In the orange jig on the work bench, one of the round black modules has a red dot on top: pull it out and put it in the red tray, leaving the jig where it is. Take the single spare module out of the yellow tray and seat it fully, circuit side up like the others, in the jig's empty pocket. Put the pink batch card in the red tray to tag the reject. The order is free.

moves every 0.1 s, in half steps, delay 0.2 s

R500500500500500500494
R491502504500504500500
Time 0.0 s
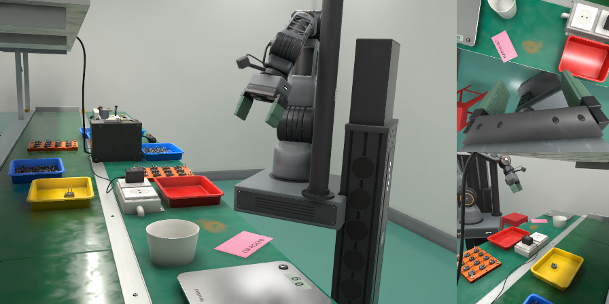C511 R519535522462588472431494572094e564470614

R476508513502508500500
R451516525501514506500
R425522540499518514494
R409526553498518518500
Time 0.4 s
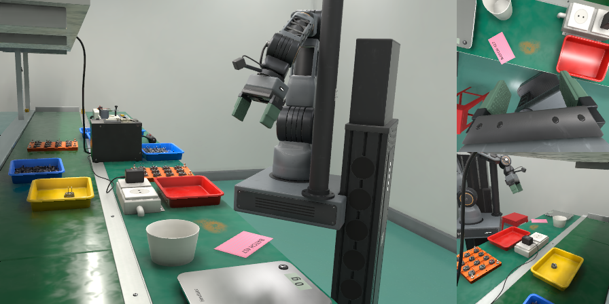C511 R516536524461588474434493574088e564470613

R404530559497518520494
R402530565497518522500
R404530568497518520494
R409530571500516516500
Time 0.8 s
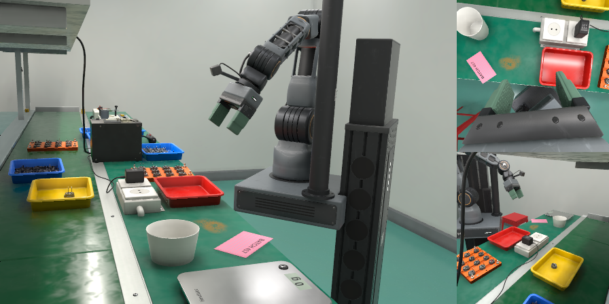C511 R497542535447582478445487583076e568469611

R411532573501516513494
R412534576500514510500
R414532576500512508494
R416532577499512506500
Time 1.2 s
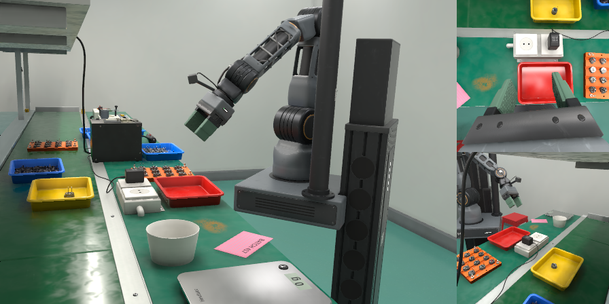C511 R479549549437576484457482588064e568468604

R418534577497510503494
R419534580496508501500
R419534581496506501494
R421534582494504501500
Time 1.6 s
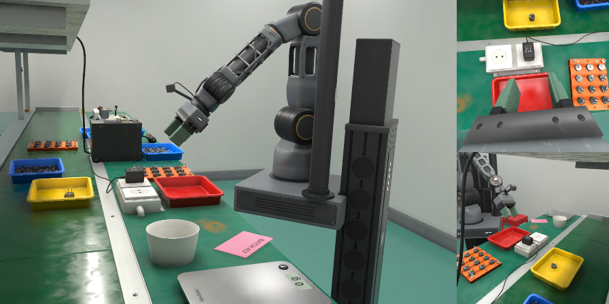C511 R461556565434574488463483591052e559467595

R423538580492502498494
R427540581491500496500
R429542584489498495494
R437546582487498495500
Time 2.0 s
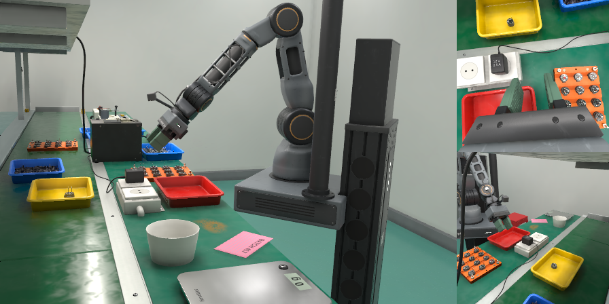C511 R446564582434574485465488593040e542469593

R447552578489498493500
R464550563492500492500
R484542543496502493500
R499526522
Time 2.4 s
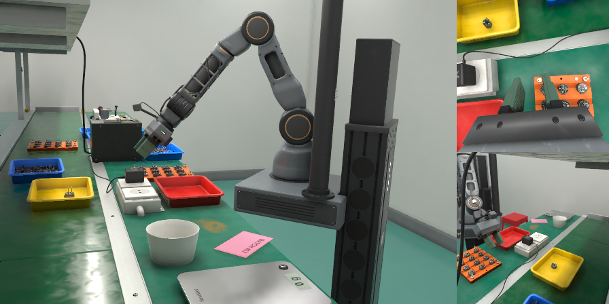C511 R434575598438575478464497593034e524475599

hold
R500502502500500500500
hold
hold
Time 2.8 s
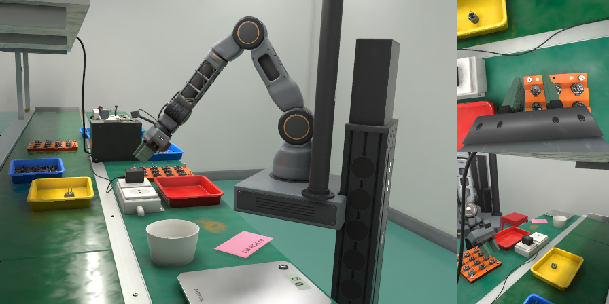C511 R433579603440577477464500593034e519478603

R500500500
R502512500
R504528499
R504540499
R504542499
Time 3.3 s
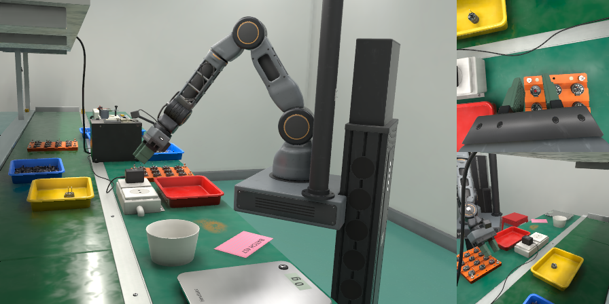C511 R433580603440577477464500593034e518478603

R504536499
R502526500
R500512500
hold
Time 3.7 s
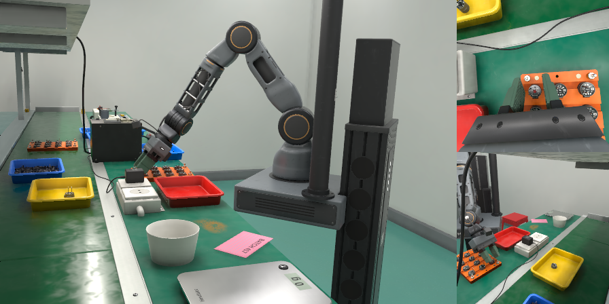C511 R434588602440577477464500593034e513482604

hold
R500500500500500500494
hold
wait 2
R500500500500500500494
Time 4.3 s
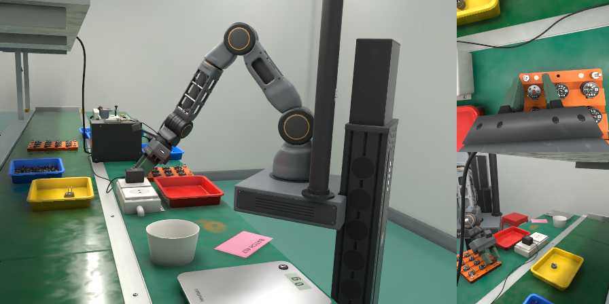C511 R434590602440577477464500593034e512483604

hold
R500500500500500500494
hold
R500500500500500500494
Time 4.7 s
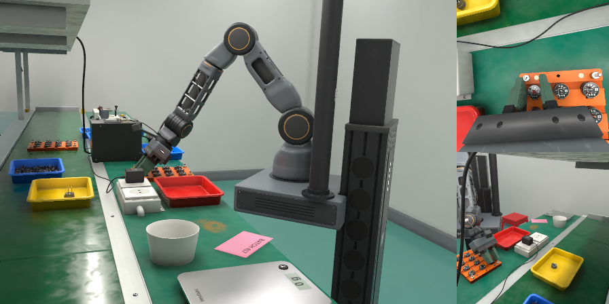C511 R434590602440577477464500593024e512483604

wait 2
R502484500
R505468497500498500500
R523452481500488500500
R545446459500474500500
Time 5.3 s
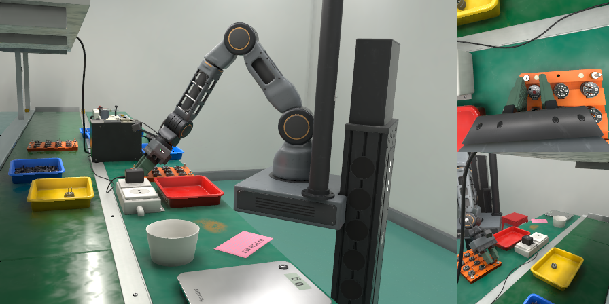C511 R434589602440577477464500593024e513482604

R570452440498458500500
R587468428498444500500
R594486424500436498500
R597500422500434498500
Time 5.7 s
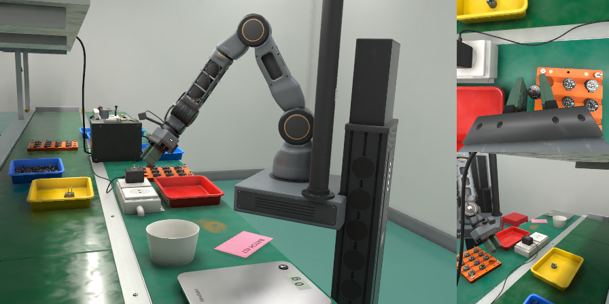C511 R442579595444576467449500586024e523475601

R594518424498438500500
R586534430498444500500
R559552452500464500500
R528564478
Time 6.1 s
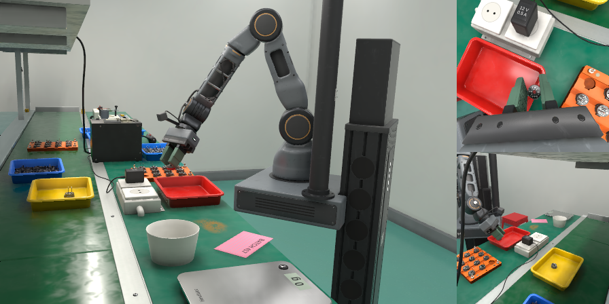C511 R462578579464577447417500555024e530472599

R510554494
R502532499
R500514500500498500500
hold
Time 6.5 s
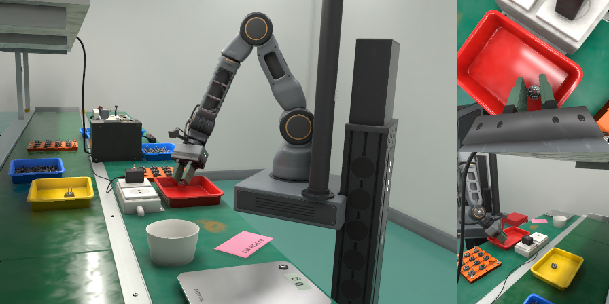C511 R470589572473577442409500541024e522476598

hold
hold
R500500500500502500510
R500500500500500500509
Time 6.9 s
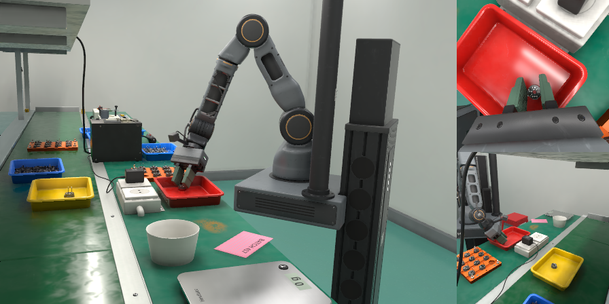C511 R470591572474577441409500541024e520477598

hold
hold
hold
hold
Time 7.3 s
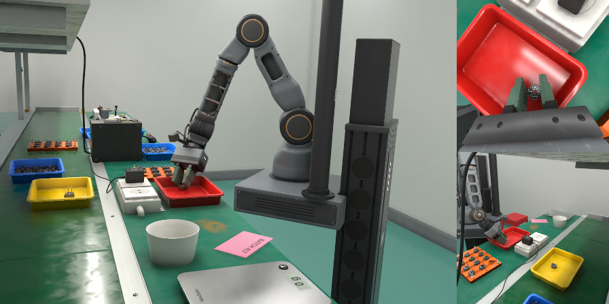C511 R470591572474577441409500541029e520477598

R500496500
R500486500
R503472495500500500540
R513458472503498503540
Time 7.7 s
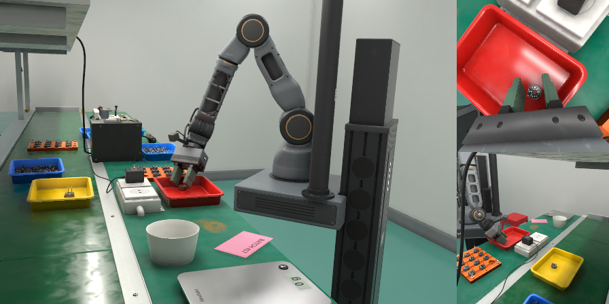C511 R470591572474577441409500541033e520477598

R525454446505494503540
R536460424508492500540
R544472412511492496540
R547482404514494495538
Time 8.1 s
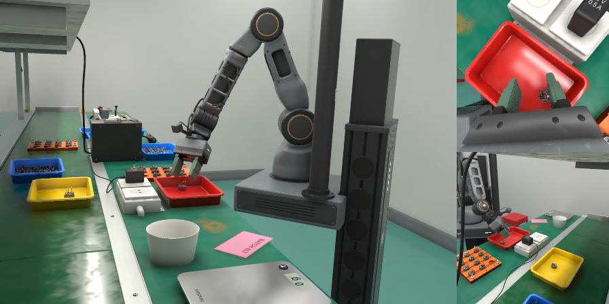C511 R473582565474578443408497538051e530472595

R546486402512496495500
R545490404509498496500
R545494404507498497500
R546496402506498499500
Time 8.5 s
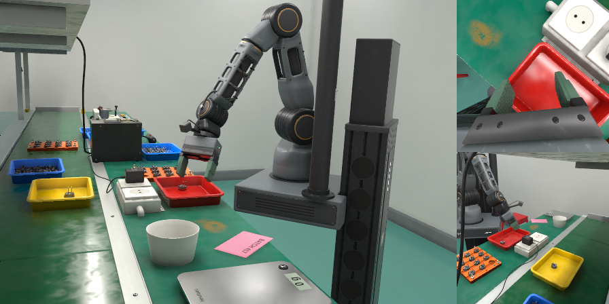C511 R482579545479584449406497535073e540469589

R544498401504500501500
R544500401501502502500
R544500401500504502500
R544502400498506501500
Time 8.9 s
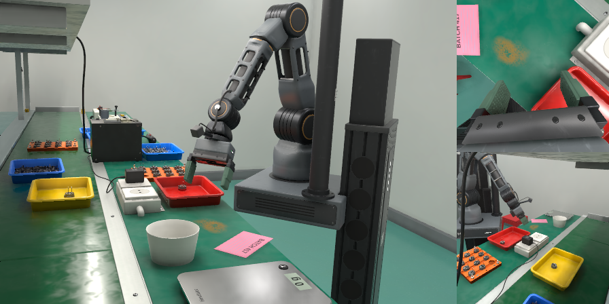C511 R492578525479586453406496534094e543469583

R542504399493508503500
R542506401491510502500
R542508399489512502500
R542510399487514503500
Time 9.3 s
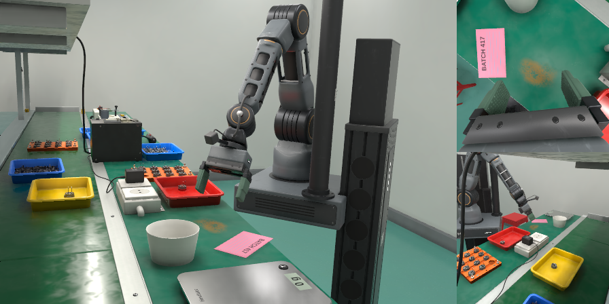C511 R501579504475584452408495539094e543471574

R542512399483514502500
R541518405483512502500
R537524412486510499500
R525528436492506498500
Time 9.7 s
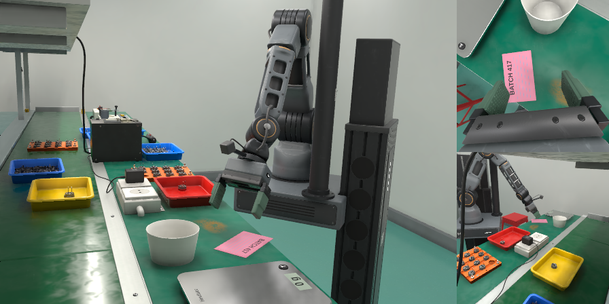C511 R510581483469579447412497548094e544476561

R513524464
R506514485
hold
hold
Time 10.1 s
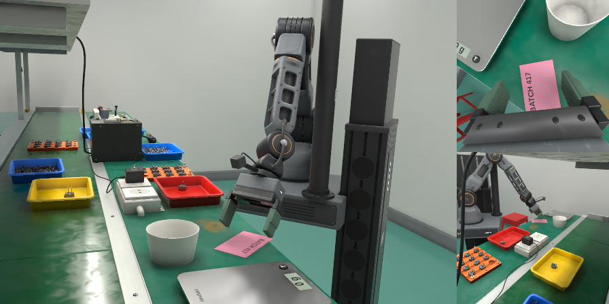C511 R514587472467577445414500551094e546482551

hold
hold
R494510507500500500497
R491518512
R490526514
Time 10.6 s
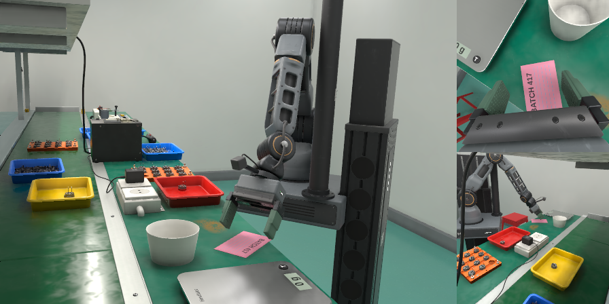C511 R515587471467577445414500551094e546482550

R493526511
R496524507500498500497
R499518504
R500510500
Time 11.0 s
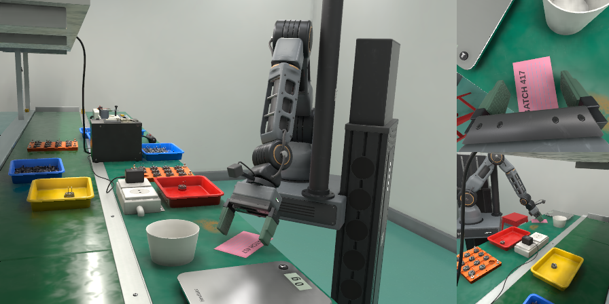C511 R513592474467577445414500551088e544484548

hold
hold
R500502500498500500497
hold
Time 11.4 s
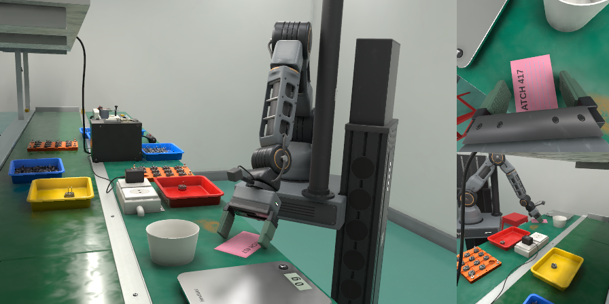C511 R513594474467577445414500551088e543485547

R500502498500500498497
hold
R502502499500500498497
hold
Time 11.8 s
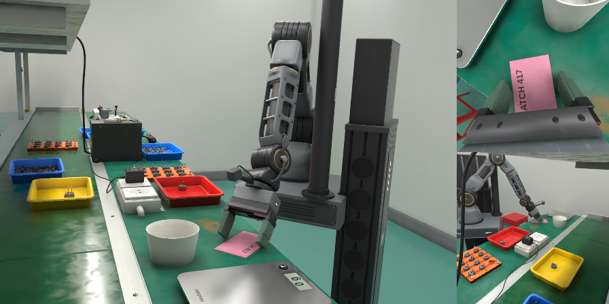C511 R512594474467577445414500551082e543485547

R503502497498500500497
hold
R503502497500500498497
hold
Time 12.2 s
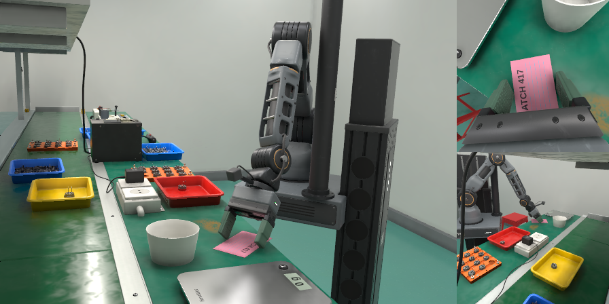C511 R512594474467576445414499551077e543485547

R502502499500498498497
hold
hold
hold
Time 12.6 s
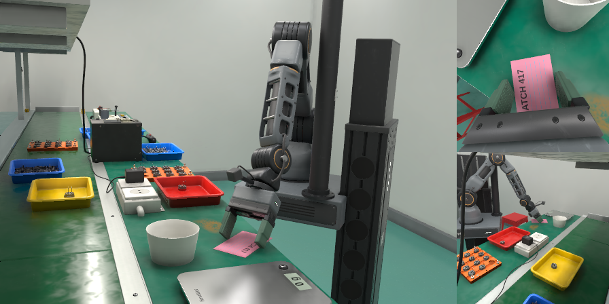C511 R513594474467577445414500551075e543485547

R500488500498500500500
R496474507500500500500
R484460533506492501500
R474458560514484503500
R472466565516482504500
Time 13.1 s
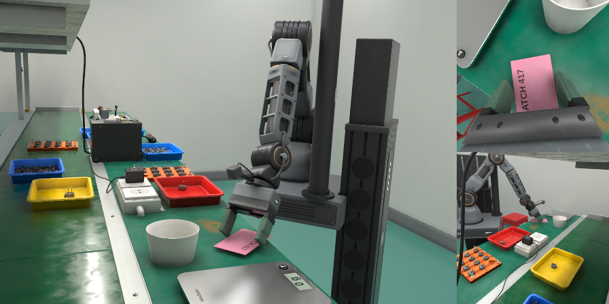C511 R512591475467577445414500551075e544484549

R477480554514482501500
R479488546514480501500
R479490546514482501500
R477490552515480499500
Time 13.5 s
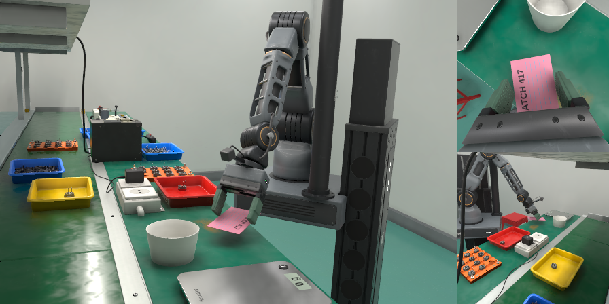C511 R508584487472581449408494539075e543477560

R476490558513478499500
R475490560511476498500
R471490569511472496500
R464490582511466496500
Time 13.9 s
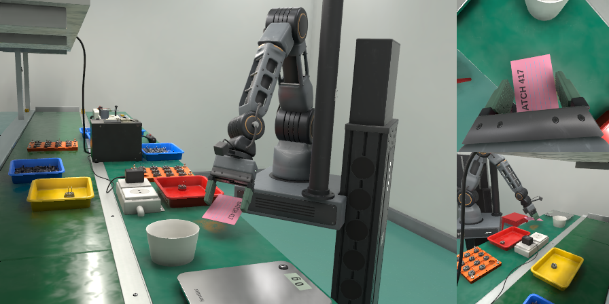C511 R503582497479586454404490525075e541474567

R459492595508464494500
R458492599504464493500
R458496597500464492500
R458498597494466492500
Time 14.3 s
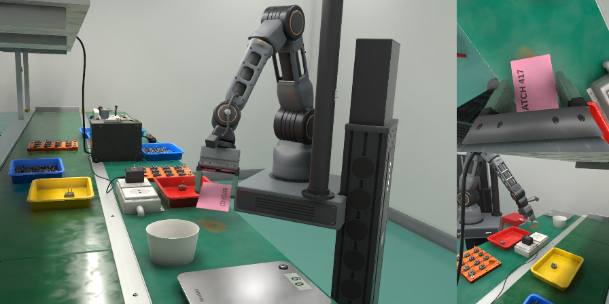C511 R496580514492590456400492502075e539472576

R457502597485468492500
R457506597481470493500
R458518591477476493500
R461534585478484491500
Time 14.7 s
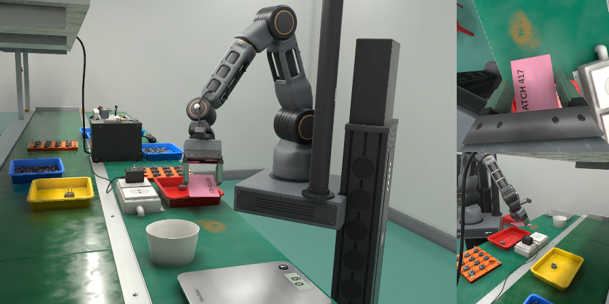C511 R488579534509587451403497478075e534472583

R470550567482490490500
R483558535492496492500
R496552509
R500536502
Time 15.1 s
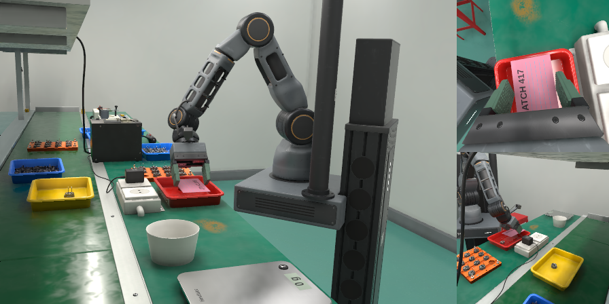C511 R480585552521577440406499466075e519478589

R500518500
R500508500
hold
hold
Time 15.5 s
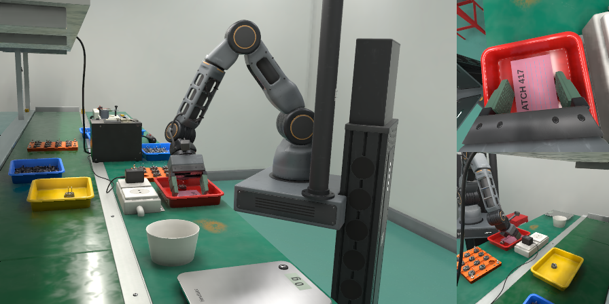C511 R479593553522576439406500465075e512482589

R500502500500500500509
hold
hold
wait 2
R502502500
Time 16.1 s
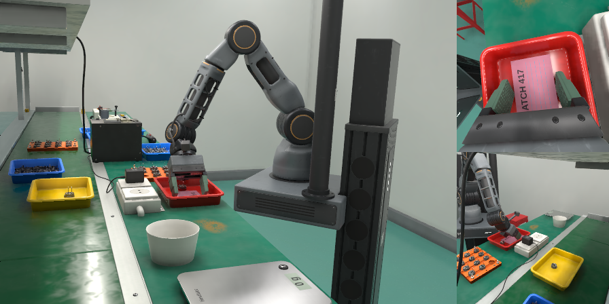C511 R479593553522576439406499465077e512482589

R502494500
R500478500
R490452498500504500500
R476426496500512500500
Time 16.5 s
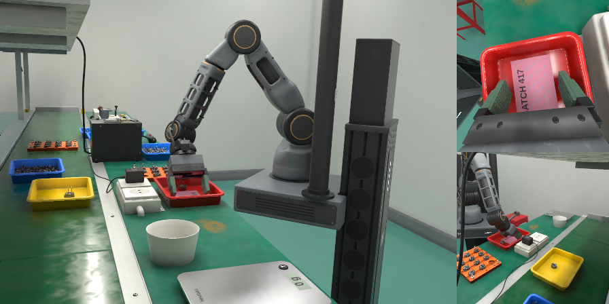C511 R479592553522576439406500465084e512482589

R454412495500518500494
R428416491500524500500
R408430488500528498500
R395446485500528500500
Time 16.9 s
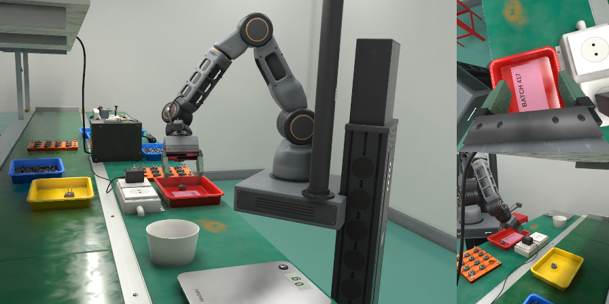C511 R472577552516577438403500474084e521477590

R386462485500530500494
R384474487500530500494
R382484486500530502494
R380492486500530502494
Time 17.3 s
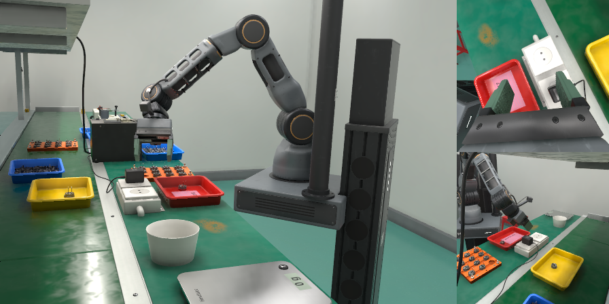C511 R450566549504577436400501495072e518478590

R378502485498530501494
R378512487500530502494
R380522488500530502494
R384532487500530502494
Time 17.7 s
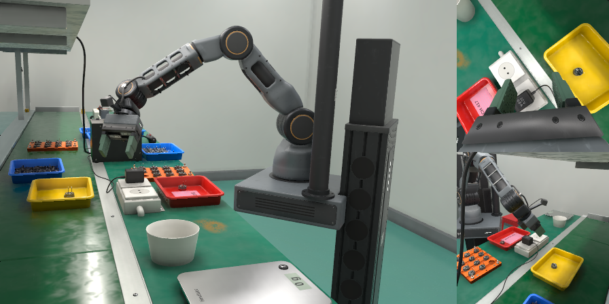C511 R425565547490577436401500516060e507486588

R392548489500528500494
R406564490500526500494
R432568492500520502494
R462558495500512502494
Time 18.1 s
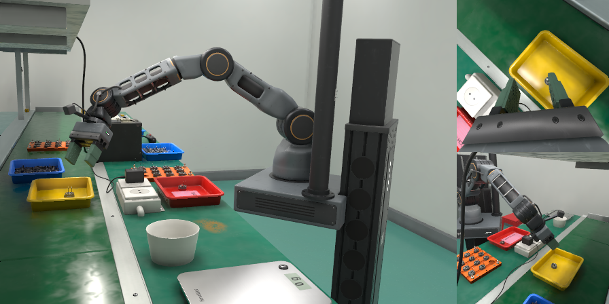C511 R402572545478577440407501536048e493502586

R484538498
hold
hold
hold
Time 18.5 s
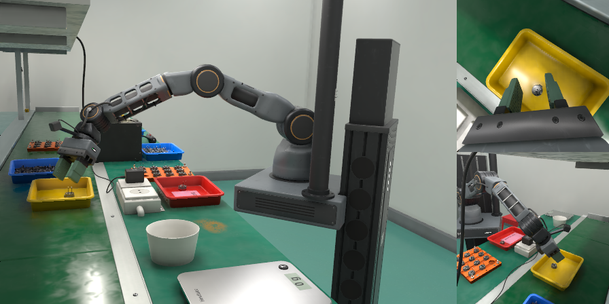C511 R394582544473577442409501543042e487514584

R500502500
R500508500500500500493
R501520502
R501530504
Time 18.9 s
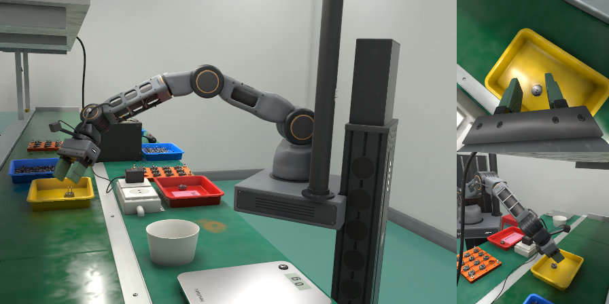C511 R394583544473577442410500543042e487514584

R501536504500502500500
R499532504
R501526502
R501518502
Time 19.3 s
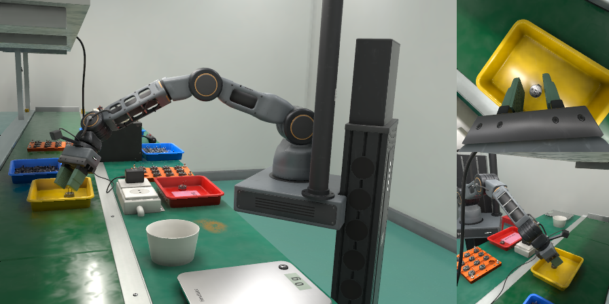C511 R395589545472577442410500543035e486517584

hold
hold
R500498500500500500464
hold
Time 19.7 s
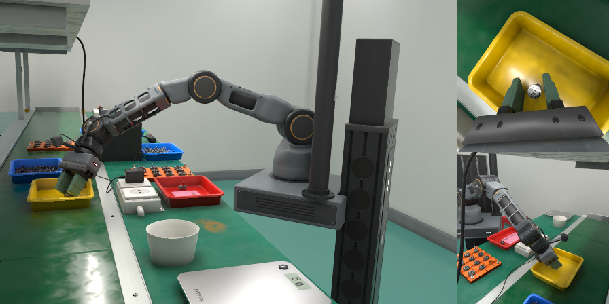C511 R395592545472577442410500543035e485518584

hold
hold
hold
hold
hold
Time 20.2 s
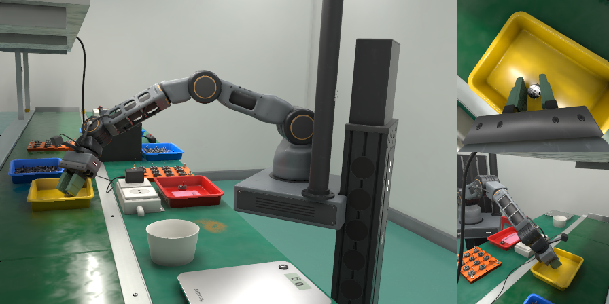C511 R395592545472577442410500543024e485518584

hold
R500486500
R501470504498504501500
R508452516494522501500
R514448528488542497500
R518454535487556495500
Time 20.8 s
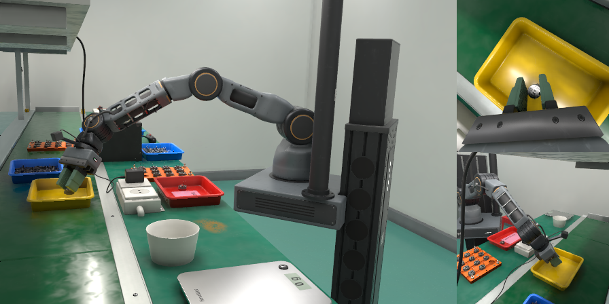C511 R395588545470576442411500546024e486516584

R520470538487560495500
R519478540487562495500
R521482540489562495500
R523486542491562496500
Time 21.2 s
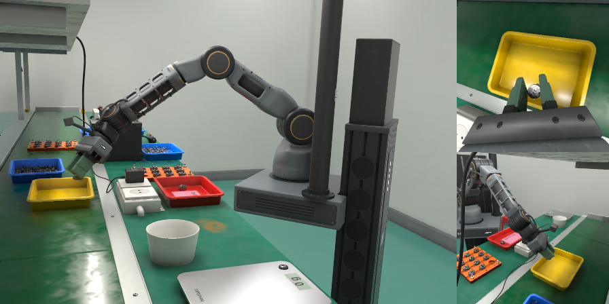C511 R399579553451572451436509576024e494501586

R525488543493562496500
R524490545493562496500
R524492545495562497500
R526494547495562497500
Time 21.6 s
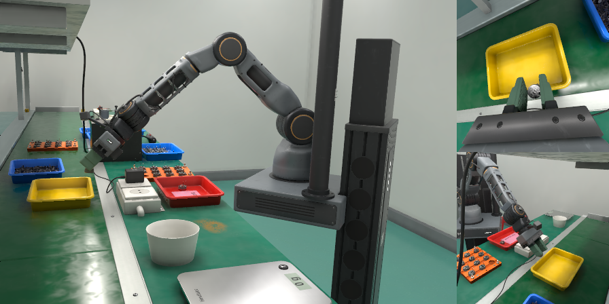C511 R404576562435570472476516596024e502491586

R530496548495564497500
R530498546497564497500
R530500546499564498500
R530500546499564498500
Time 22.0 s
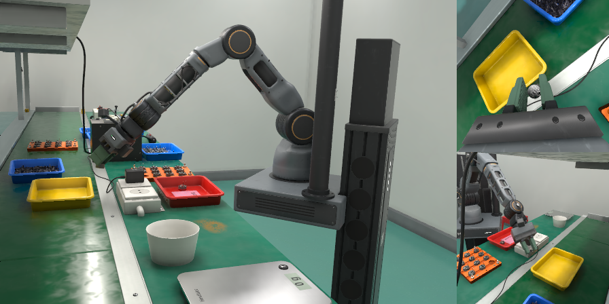C511 R409575572430571500521521595024e508486585

R532500547499562498500
R530500546499562496500
R531502544499564496500
R531502544497564495500
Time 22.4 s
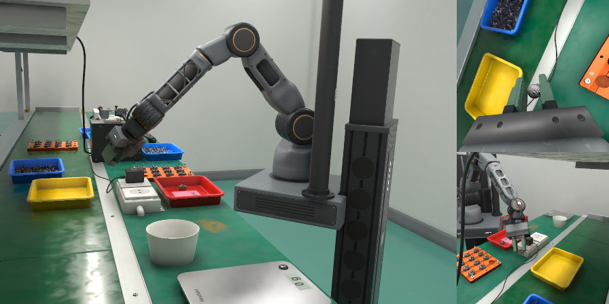C511 R416575581438572530561521576024e510484582

R533504543497562495500
R533506541499562494500
R532506538500564492500
R532506538498564491500
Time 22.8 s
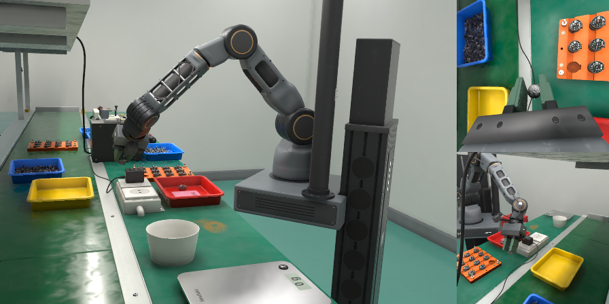C511 R423575590460575552589520540024e509486581

R532508538498564491500
R535510535498562489500
R533512533497562487500
R535516535497558485500
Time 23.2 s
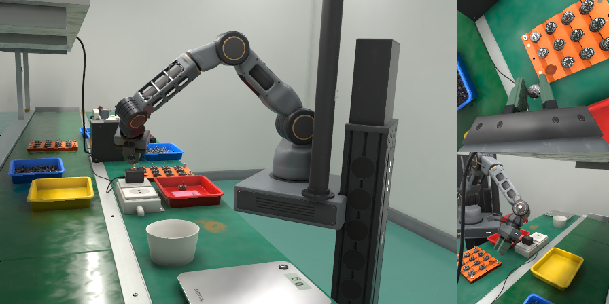C511 R430577598492577563599514495024e503490582

R535522535498554483500
R528526527499538485500
R518526519500522490500
R508516510
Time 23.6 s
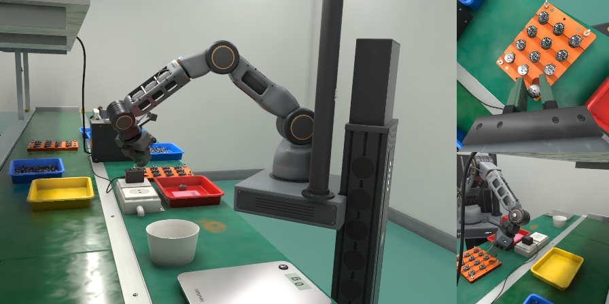C511 R437581605525578558590503456024e497497585

R503506505500502498500
hold
hold
R496506499508500502500
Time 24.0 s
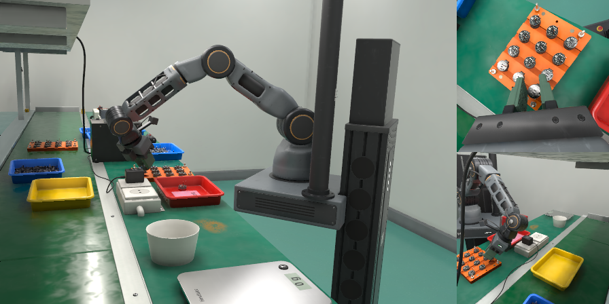C511 R439584607532576556587500451024e494500587

R494512499515500506500
R497518497
R500520500
R500518500
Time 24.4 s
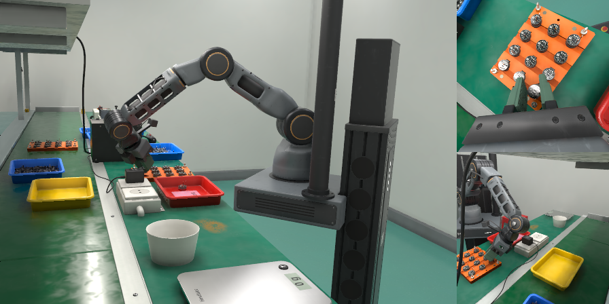C511 R438585607530573561587505451024e493502586

R500512500
R500506498
R501502496
R501502494
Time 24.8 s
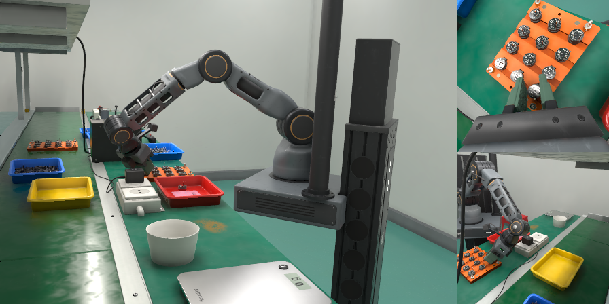C511 R438589607530573561587506451024e492503585

R503502497500500502500
R504502499497500503500
R506500499495500503500
R506502501493500503500
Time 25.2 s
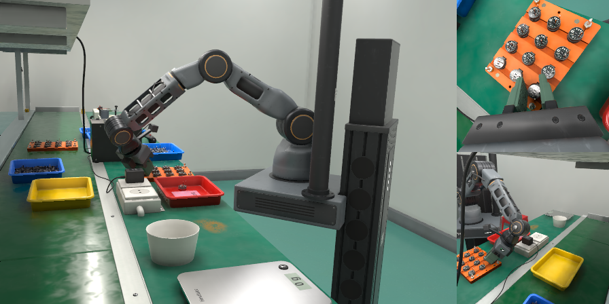C511 R438589606529574561587507451024e492503585

R505502503492500500500
R503504503493500496500
R500504502494500492500
R500506502496500493500
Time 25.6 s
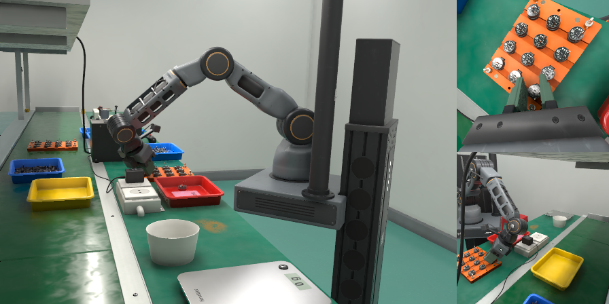C511 R439589607528577558587506451024e493502586

R498506501497500493500
hold
hold
hold
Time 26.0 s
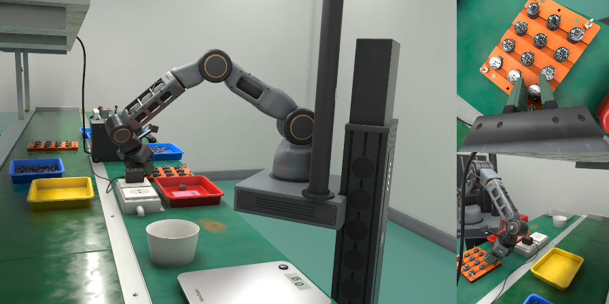C511 R439590607532577556587500451024e492503587

R500502500500500500510
R500502500500500500508
hold
hold
R500500500
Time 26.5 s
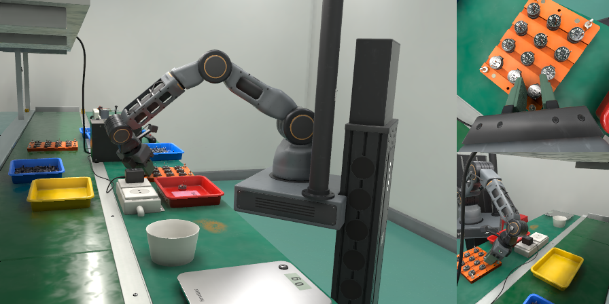C511 R439590607532577556587500451030e492504587

R500488500
R500472500
R502442500
R506420501500500500538
R518410500
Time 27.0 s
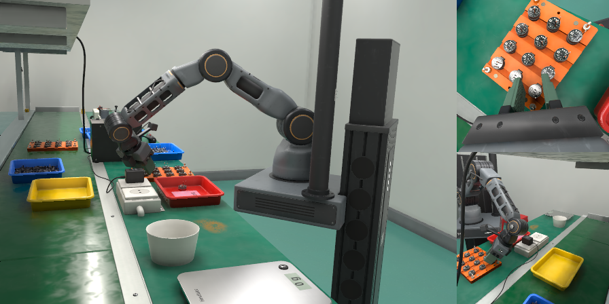C511 R439588607532577556587500451032e493502587

R529416499
R530438497
R521462499
R510484500
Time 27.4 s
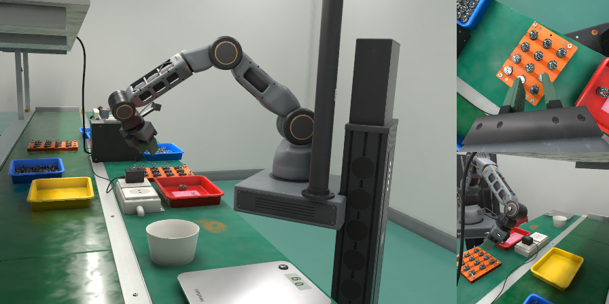C511 R442570607532577556587500451036e501492588

R504494501
R500500500
hold
hold
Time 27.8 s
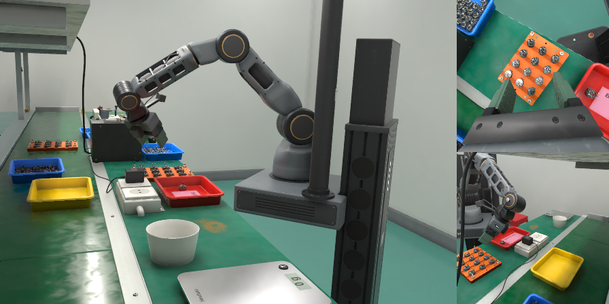C511 R445565606532577556587500451070e504489588

hold
hold
hold
hold
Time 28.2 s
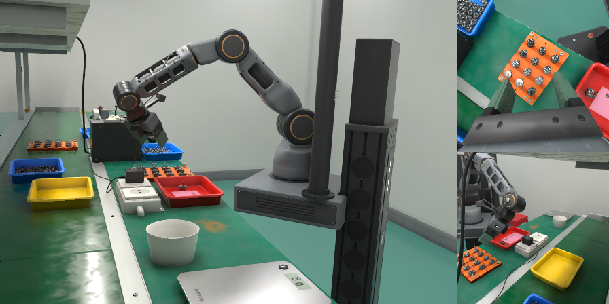C511 R445565606532577556587500451070e504489588

hold
hold
hold
hold
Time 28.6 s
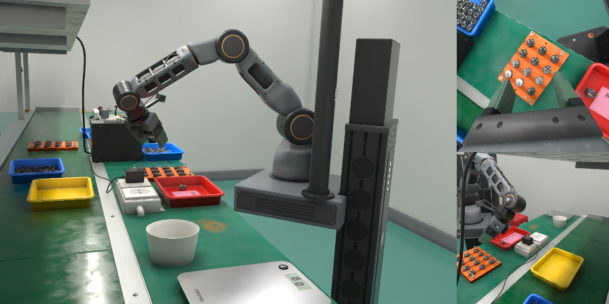C511 R445565606532577556587500451070e504489588

done
